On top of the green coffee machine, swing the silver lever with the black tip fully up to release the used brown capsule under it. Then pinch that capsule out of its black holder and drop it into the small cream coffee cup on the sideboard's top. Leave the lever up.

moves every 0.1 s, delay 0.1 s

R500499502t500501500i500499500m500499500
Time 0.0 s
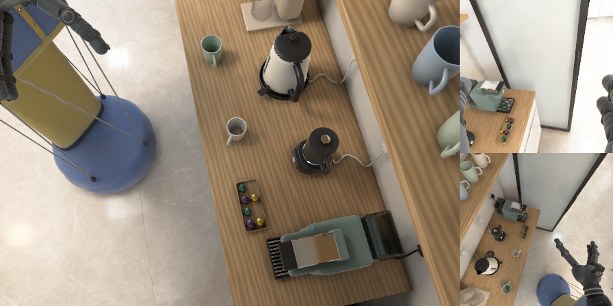C573 R425638333543539419410518461152t500408677i515590678m485590678e340521357

R504502500500498501500t500509500i500491500m500491500e501500497
R512507497501496503500t500512500i500488500m500488500e504501489
R523513493503492505500t500511499i500489499m500489499e511504473
R533519489504488507500t500508499i500490499m500490499e518508454
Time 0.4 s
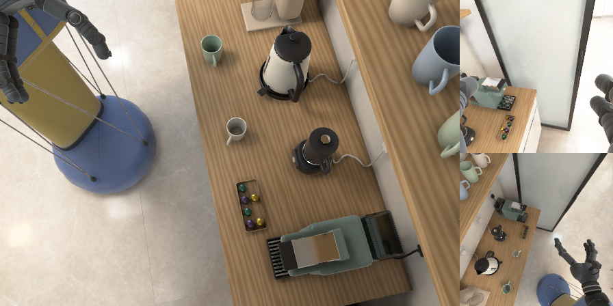C573 R429641332545541421411515457138t500419677i515580679m485580679e340521355

R539522487504485507500t500506500i500489500m500489500e520512442
R541523486504484507500t500506500i500488500m500488500e519517436
R541522486504483505500t500506500i500488500m500488500e516521432
R541522486504483504500t500507500i500488500m500488500e514524429
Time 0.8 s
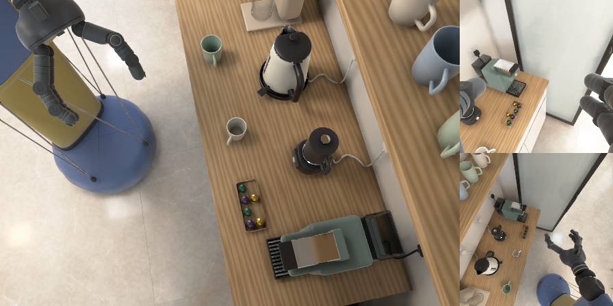C573 R446650326555551434420509441116t500427677i515566678m485566678e349526334

R541523485503483502500t500508500i500488500m500488500e513529427
R541524483502483501500t500509500i500488500m500488500e511534426
R541525481502483500500t500509500i500488500m500488500e509539425
R540525479502484499500t500509500i500488500m500488500e506543425
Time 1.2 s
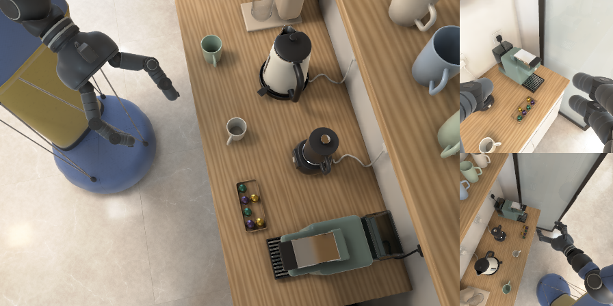C573 R462660320565555448433509426095t500435677i515553678m485553678e355537307

R537526478501486498500t500509500i500488500m500488500e503547427
R535527477501487497500t500510500i500488500m500488500e500552429
R534529476500488497500t500510500i500488500m500488500e497554431
R533529474500489497500t500512500i500495500m500495500e495557436
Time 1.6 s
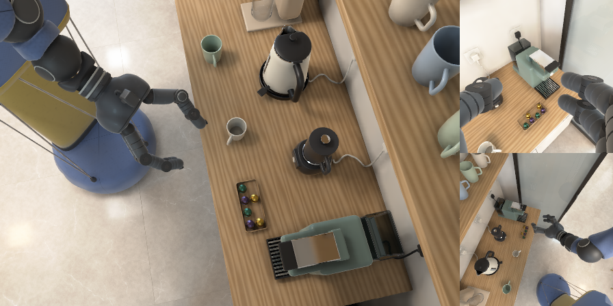C573 R480673309575555464451511414066t500448677i515537678m485537678e358554280

R530531473499489496500t500512500i500495500m500495500e492558440
R529532472499490496500t500512500
R527533472499491496500t500501500i500499500m500499500
R525534471499492496500t500508498i500492498m500492498e490557457
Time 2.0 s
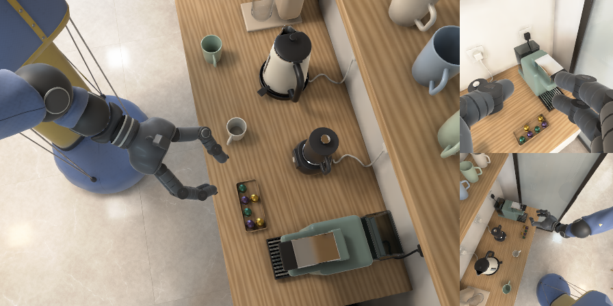C573 R494686297582552474464511408046t500462677i515531678m485531678e357575258

R523534470498493496500t500505500i500499500m500499500
R521535471497493496500i500501500m500501500
R520536471497494497500t500503500i500499500m500499500
R518537469497494497500t500501500i500502500m500502500e497544478
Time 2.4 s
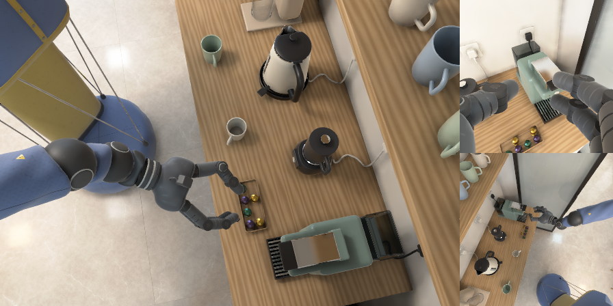C573 R504701284586548480473510404039t500467677i515529678m485529678e356596244

R517537469497495497500e499540482
R515538469497495497500e501539485
R514538470497495497500e504538488
R513539469496496498500
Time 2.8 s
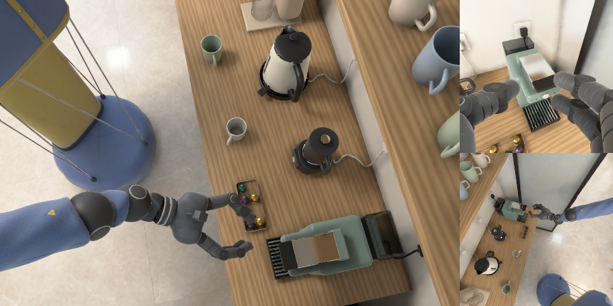C573 R511718271588544484479506402040t500468676i515530678m485530678e356611237

R511539469496497498500
R510539470496497498500
R507538471496497499500e503540491
R506534474496497499500e496549488
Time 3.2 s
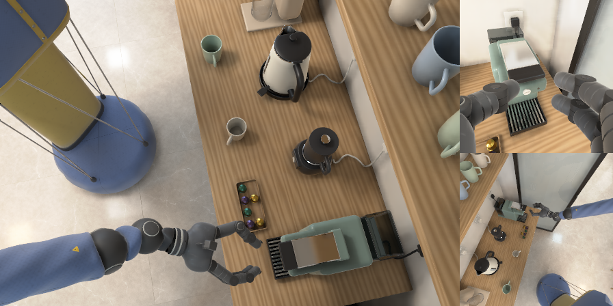C573 R516735257590542486484501401040t500468676i515530678m485530678e359624234

R503527479497498499500e493544489
R501519485498499499500
R501509493498499499500
hold
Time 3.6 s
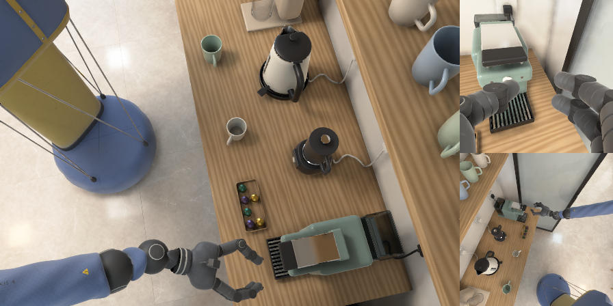C573 R518746249590541487487497401040t500468676i515530678m485530678e358639230

R500499502
hold
hold
hold
hold
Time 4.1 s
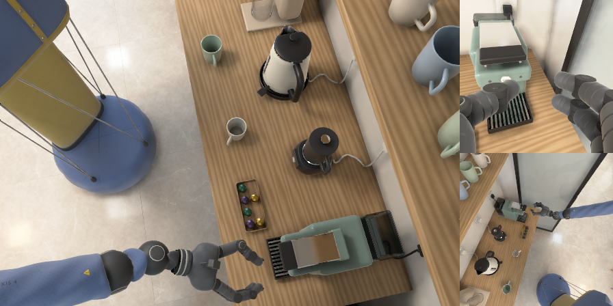C573 R518746249591540487487497401040t500468676i515530678m485530678e358640230

R500497503
hold
hold
hold
R507504502
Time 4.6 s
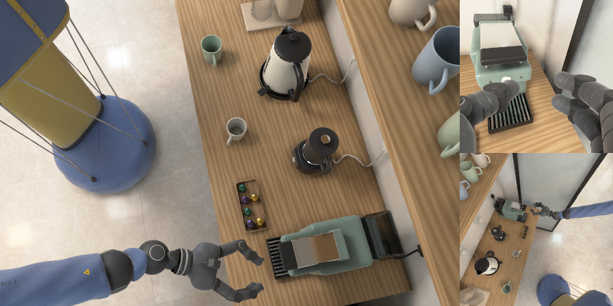C573 R518746249591540487487497401040t500468676i515530678m485530678e358640230

R514509503
R520512504
R521511505
R520508505
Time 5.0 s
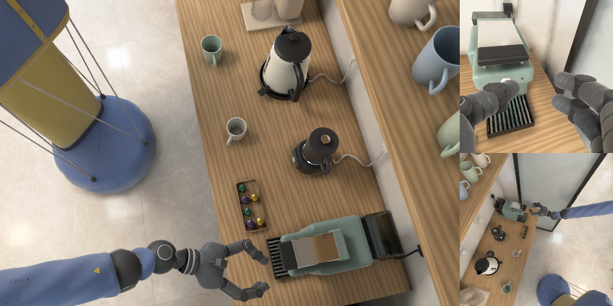C573 R523749250591540487487497401040t500468676i515530678m485530678e363643232

R519503505
R517499505
R514495505
R509490504
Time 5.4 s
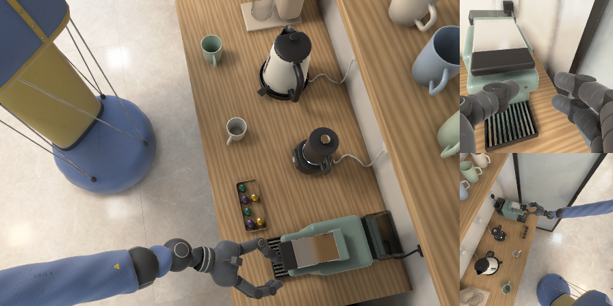C573 R531752251591540487487497401040t500468676i515530678m485530678e370646235

R504486502
R502482502500501501500
R503476502
R503470503501501501500
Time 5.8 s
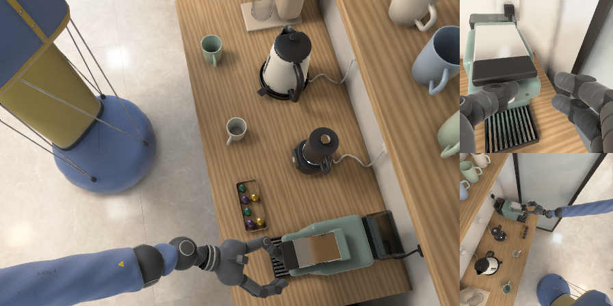C573 R534749251590541486487496401041t500467677i515530678m485530678e372644236

R503465504501502502500e501477504
R506463504500503504500e504476506
R512462505500503504500e509477509
R518462505500502504500
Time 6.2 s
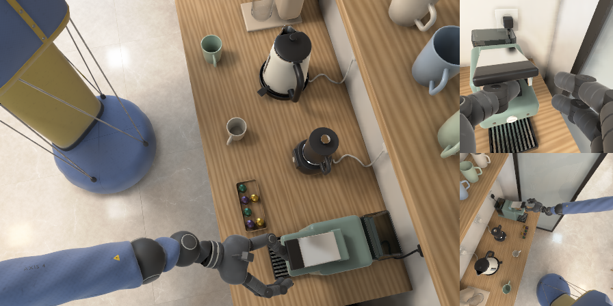C573 R535736252589543484485495401040t500468676i515530678m485530678e371634237

R521463506500502504500
R525464507500503504500
R529468509500503504500
R533472509500503503500
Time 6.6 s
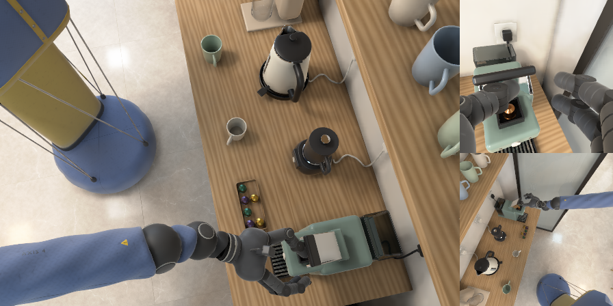C573 R544721254586548482482495402040t500468676i515530678m485531678e377624242

R534477509499503503500
R534482509499503503500
R532486509500502503500
R526492507500502502500
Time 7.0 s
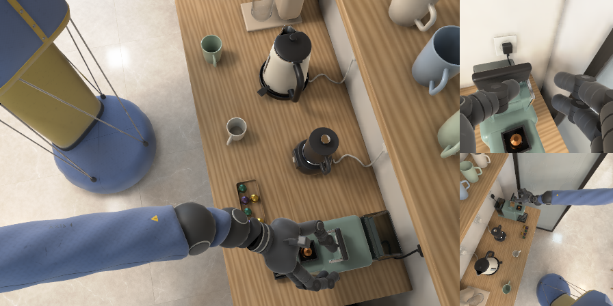C573 R558712257583552478479493403040t500468676i515530678m485530678e389620251

R520495506
R514497505499501501500t500499501
R511498504
R507498503
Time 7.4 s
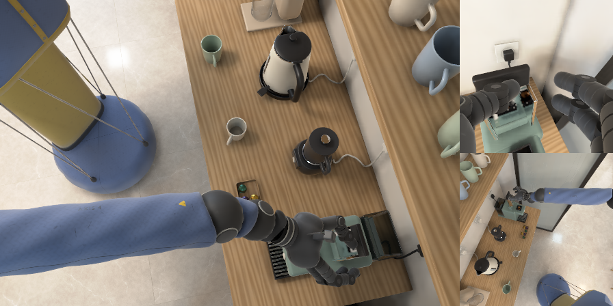C573 R568710259581554477477493403039t500468676i515530678m485531678e397621258

hold
hold
R499499502
hold
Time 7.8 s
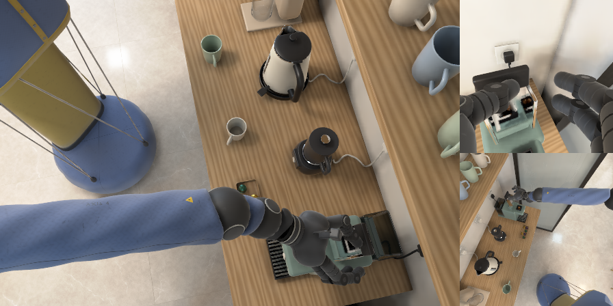C573 R569710259581554477477492403040t500468677i515530678m485530678e399621259

Rt500500499
R494501501500499501500t500507499i500496500m500496500
R484505499499496502500t500506499
R473512496497493503500t500505500e484498487
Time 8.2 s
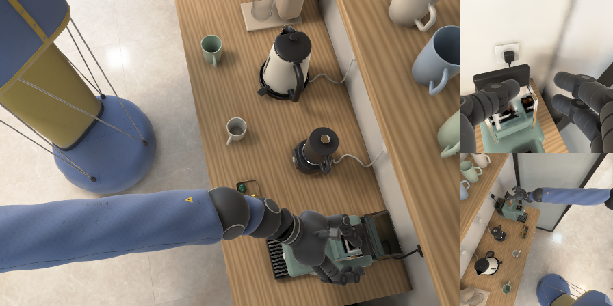C573 R569710259581555477477492403038t500469677i515530678m485530678e398621259

R465518495496489504500t500503500i500496500m500496500
R468522500495485505500i500496500m500496500
R479524504495483506500t500502499i500499500m500499500
R489526510494483507500t500510497i500494498m500494498
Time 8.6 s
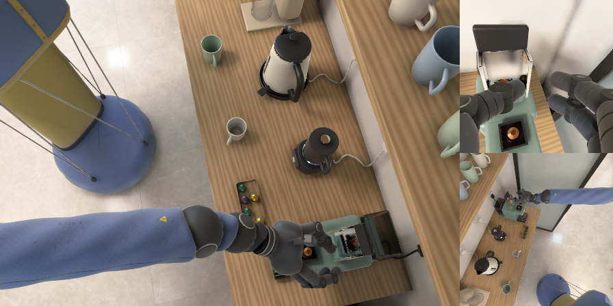C573 R558717258580557484489487401028t500474676i515526678m485526678e389619252

R493527512494483507500t500502500i500499500m500499500
R495527512495484506500t500507498i500494499m500494499
R496531508496487505500t500498501i500501501m500501501
R498530506497492504500t500496501m500501501
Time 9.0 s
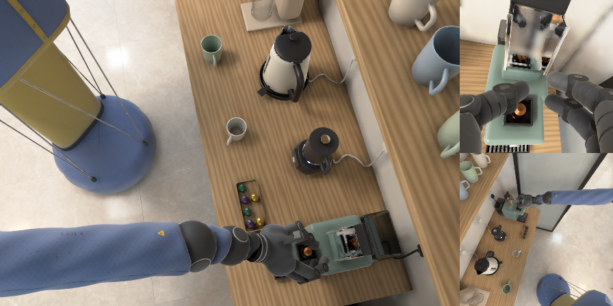C573 R553730262576564499518478404019t500480675i515521677m485522677e390621252

R500525504t500494502
R501514503500499500500
hold
hold
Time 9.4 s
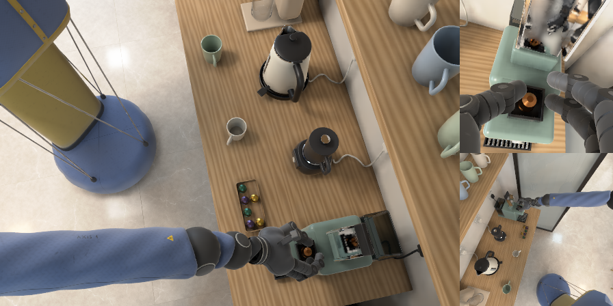C573 R552741263574567503526476406023t500476676i515522678m485522678e393626253

R500498502
hold
R501502502
R501506501
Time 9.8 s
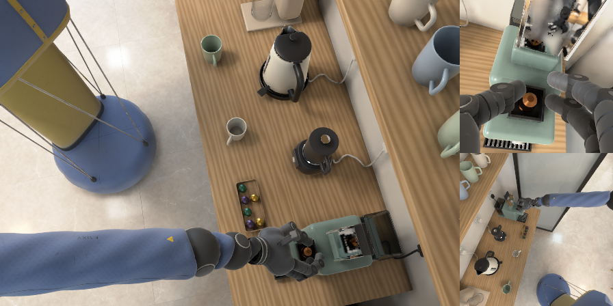C573 R553741263574567504526477406024t500476676i515522678m485522678e393627253

R501509501
R501507500
R500505498
R499503497
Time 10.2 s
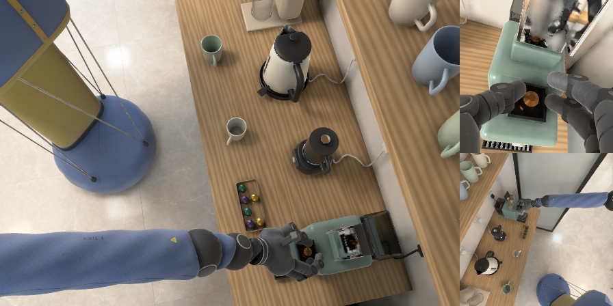C573 R553745263574567504526477406024t500476676i515522678m485522678e394629253

R499503498
R500503499
R500503501
R499503501
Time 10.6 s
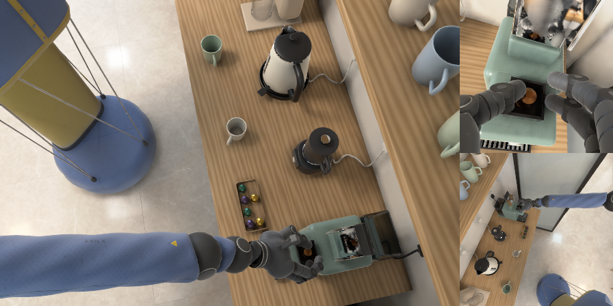C573 R553747262574567504526477406024t500476676i515522678m485522678e394631253

hold
hold
hold
hold
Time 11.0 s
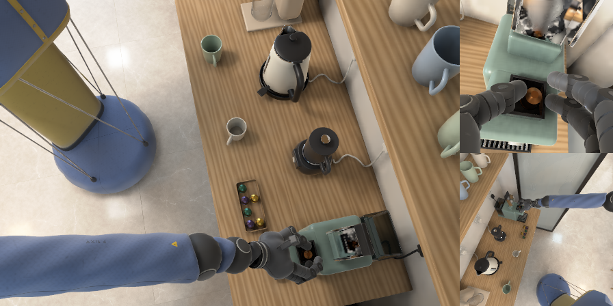C573 R553748261574567504526477406023t500477676i515522678m485522678e394632252

Rt500498501
hold
hold
hold
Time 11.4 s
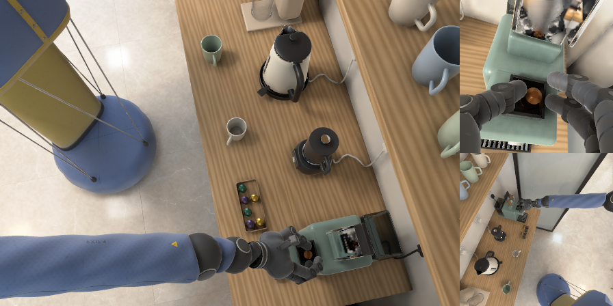C573 R553748261574567504526477406023t500477676i515522678m485522678e394632252

R500498503
Rt500497501
hold
hold
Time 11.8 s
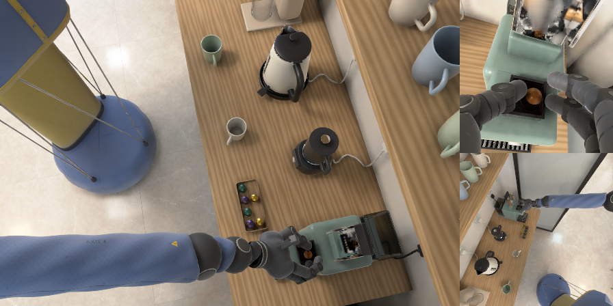C573 R553748261574567504526476406023t500477676i515522678m485522678e395632253

Rt500504500i500496500m500496500
R500499502t500505500
Rt500505500m500495500
Rt500505500i500496501m500501500
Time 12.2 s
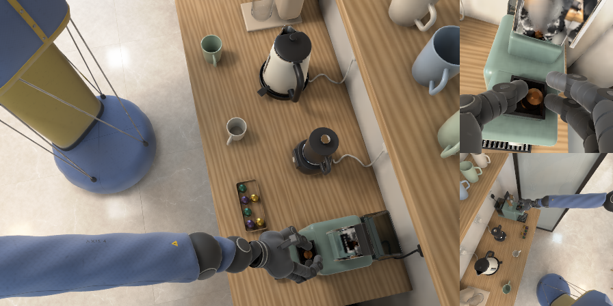C573 R553748262574567504526476406018t500479677i515520678m485521678e395632253

Rt500499500
Rt500499500i500496501
Ri500494500
Ri500494500
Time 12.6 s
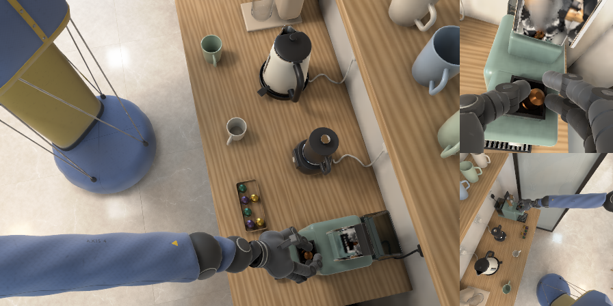C573 R553748262574567504526476406015t500481677i515516679m485522678e395632253

Ri500493499
R499499502t500501500i500499500m500499500
Rt500504499i500498499m500497499
hold
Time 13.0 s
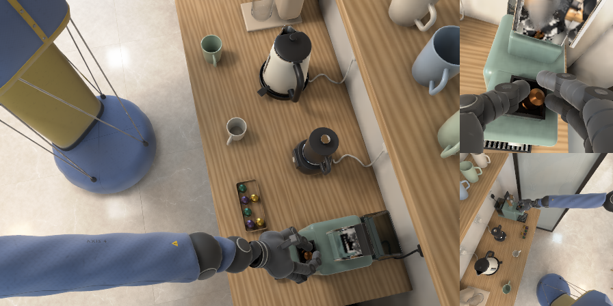C573 R553748262574567504526477406012t500481677i515510678m485522678e395632253

Rm500496499
hold
hold
hold
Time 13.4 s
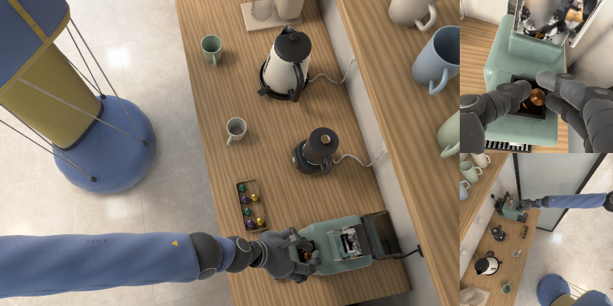C573 R553748262574567504526476406010t500483677i515509678m485522678e395632253

hold
hold
hold
hold
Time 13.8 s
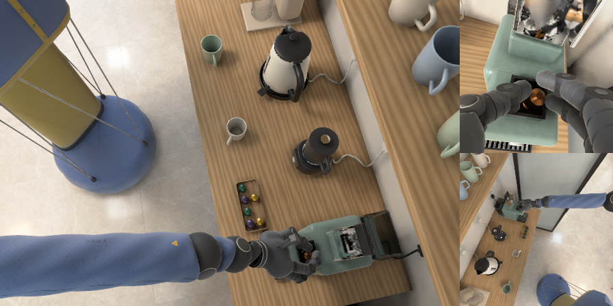C573 R553748262574567504526476406010t500483677i515509678m485522678e395632253

hold
R499498502
R499498503
R499497504
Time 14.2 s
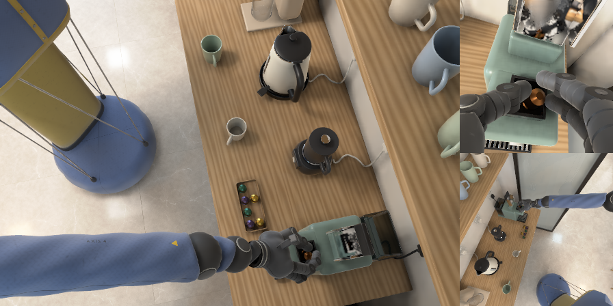C573 R553748262574567504526476406010t500483677i515509678m485522678e395632253

R500496504
R500494504
R499492503
R499489503t500502499
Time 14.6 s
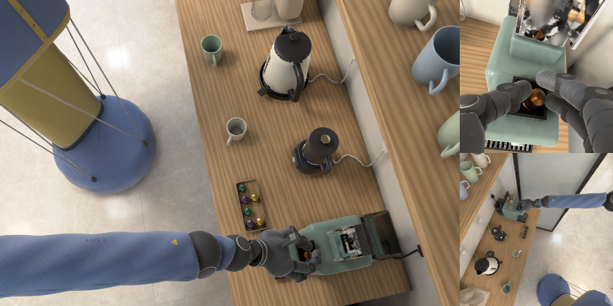C573 R553747262574567504526476406010t500483676i515509678m485522678e394631253

R499484503
R500479503
R500480502
R500489502
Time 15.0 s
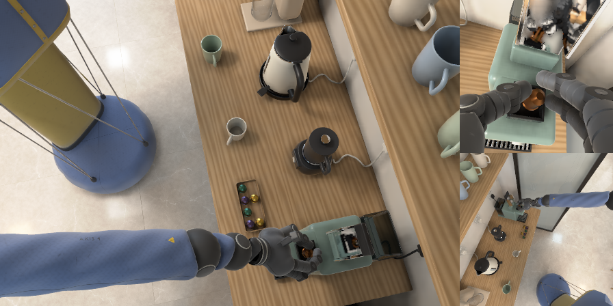C573 R553743263574567504526477406010t500483676i515509678m485521678e393627252

hold
hold
hold
hold
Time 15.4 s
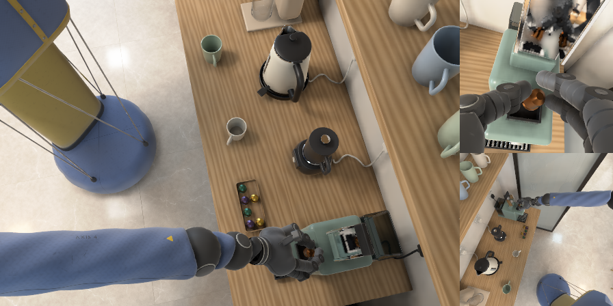C573 R553739263574567504526477406010t500483676i515509678m485521678e393626253

R492497507
R484497514
R475497521e489493494
R469497527e487490494
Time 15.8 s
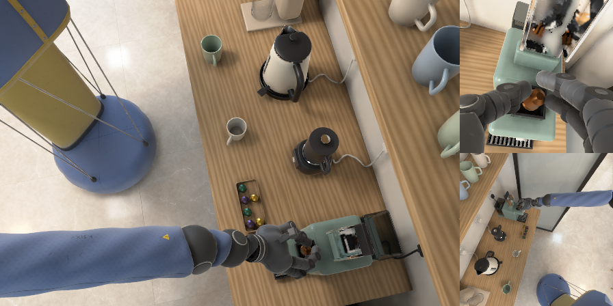C573 R550739265574567503525476406010t500483676i515509678m485521678e391624252

R465498532500500499500e484490492
R464500537
R466503541
R471507545500500500500
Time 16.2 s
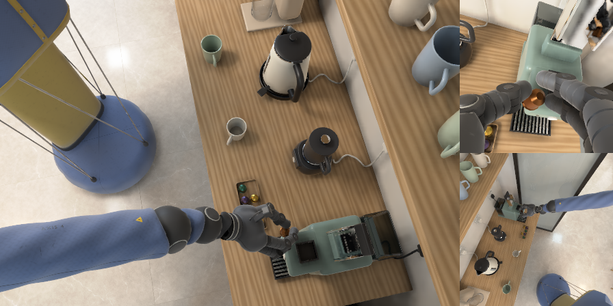C573 R536738278575566503525476406010t500483676i515509678m485521678e384619248

R477510549
R482513550500500499500
R486515551e516508508
R487516551e520509511
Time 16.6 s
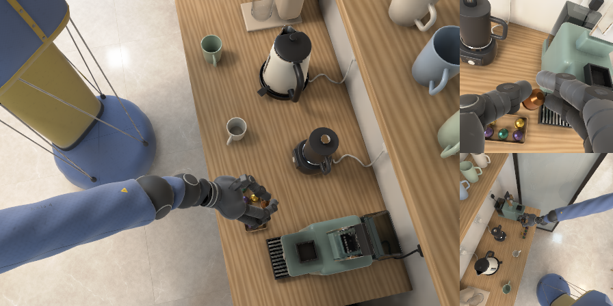C573 R525743297576565503524475406010t500483676i515509678m485521678e384619249

R487516551e521510512
R486516550500500499500e521513512
R486515550e522514513
R487515551500500499500e524515515
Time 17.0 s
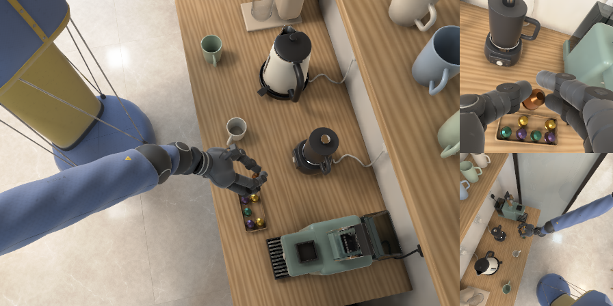C573 R520750317577564503524475406010t500483676i515509678m485521678e393622254

R487515551e526516517
R487516550500500499500e526517518
R487516551e527519520
R487516551500500499500e527519522
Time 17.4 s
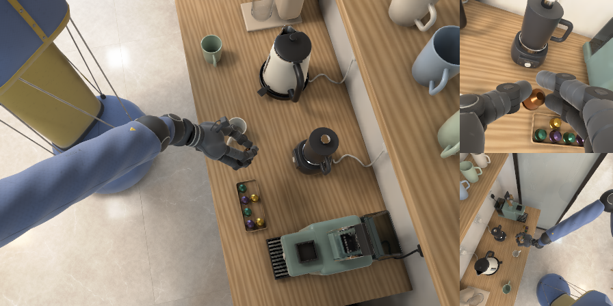C573 R514757338577563503524475406010t500483676i515509678m485521678e404627262

R487517549e527519524
R487519546500500499500
R490523537
R492527526
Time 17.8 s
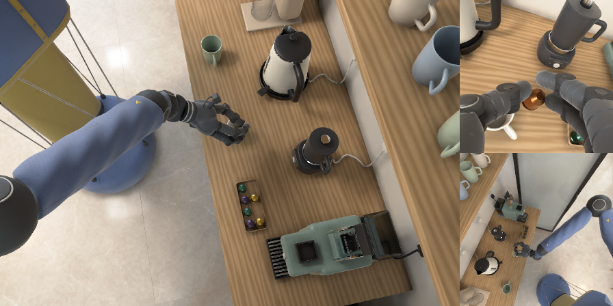C573 R509765358578562503523475406010t500483676i515509678m485521678e415635272

R494529517
R495527512
R496520509
R497513506
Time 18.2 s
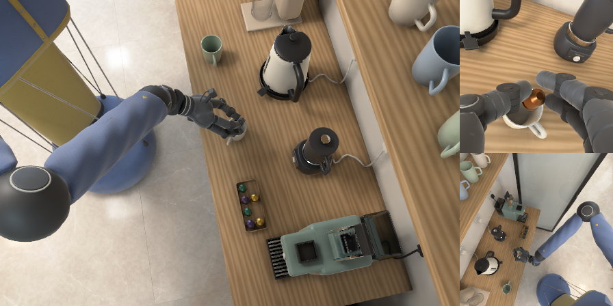C573 R506777366578562503523475406010t500483676i515509678m485521678e421646277

R499506503
hold
hold
hold
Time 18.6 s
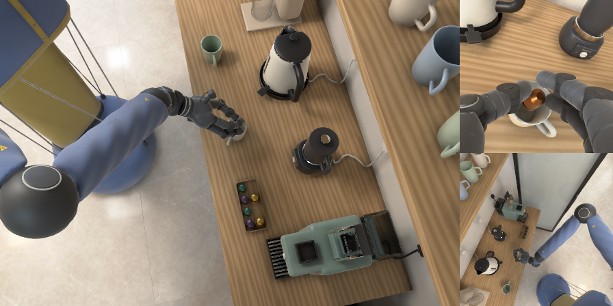C573 R506780367578562503523475406010t500483676i515509678m485521678e422649279

hold
hold
R500500501
hold
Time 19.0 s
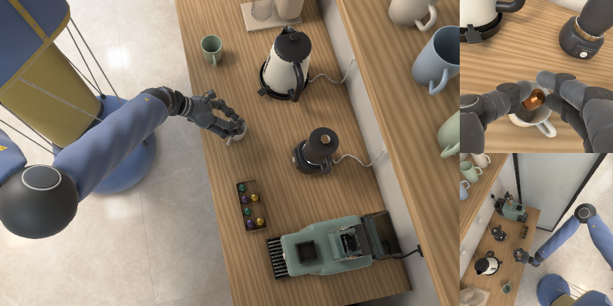C573 R506780367578562503523475406010t500483676i515509678m485521678e422649279

R499499501
hold
hold
Rt500501500
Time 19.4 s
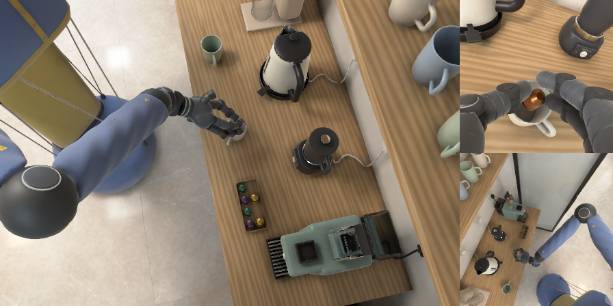C573 R505780367578562503523475406010t500483676i515509678m485521678e422649278

R500498501m500499500
R500497501t500499500i500501500m500501500
R500496501t500498500i500503500m500503500
R500493502t500496500i500504500m500504500
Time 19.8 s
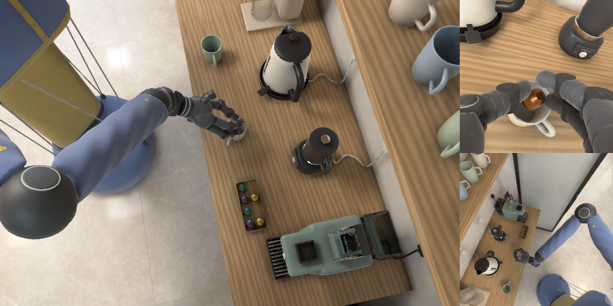C573 R506780367578562503523475406011t500482677i515509678m485522678e422649278

R499489502t500495500i500508500m500505500
R497479501t500487500i500519501m500512500
R494470501t500487500i500520501m500511500
R489461502i500515500m500506500
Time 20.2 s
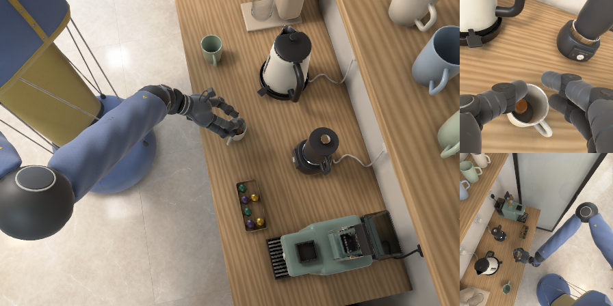C573 R505776367578562503523475406025t500475677i515518678m485528678e421646277

R485457501m500500499
R485461502m500498500
R488471501
R494484502
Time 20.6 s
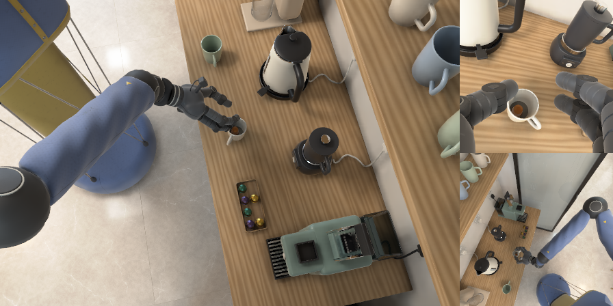C573 R500761367578562503523475406044t500466677i515532678m485534678e417634274

R498494502
hold
hold
hold
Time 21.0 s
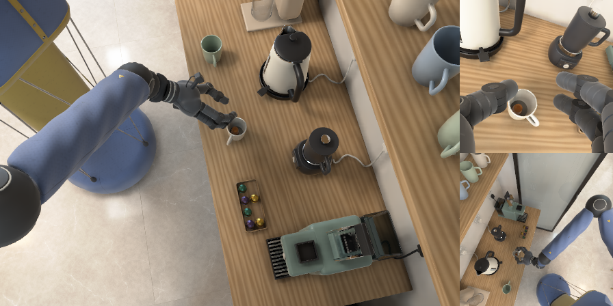C573 R498756367578562503523475406044t500466677i515533678m485533678e416631274

hold
hold
hold
hold
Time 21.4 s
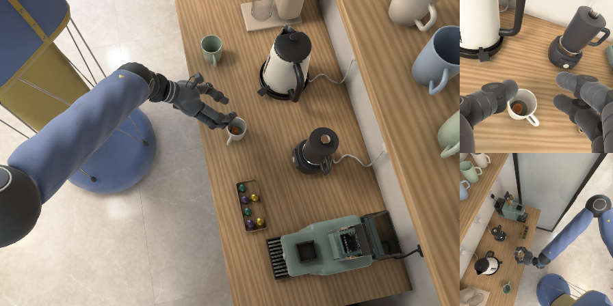C573 R498756367578562503523475406044t500466677i515533678m485533678e416631274

hold
hold
hold
hold
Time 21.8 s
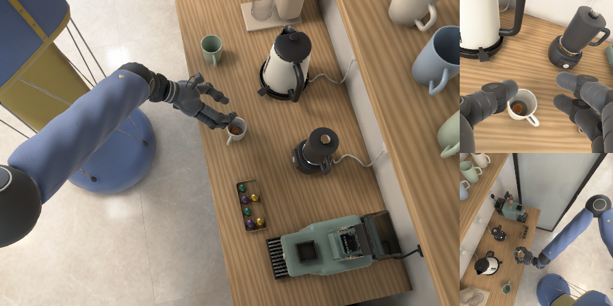C573 R498756367578562503523475406044t500466677i515533678m485533678e416631274

hold
hold
hold
hold
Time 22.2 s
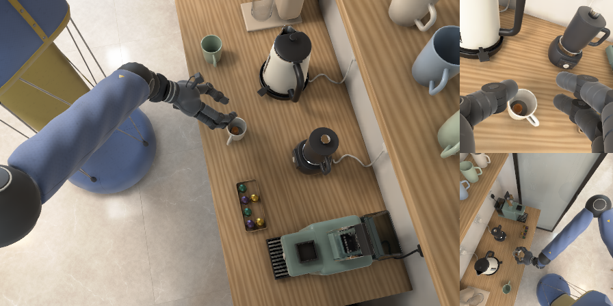C573 R498756367578562503523475406044t500466677i515533678m485533678e416631274

done
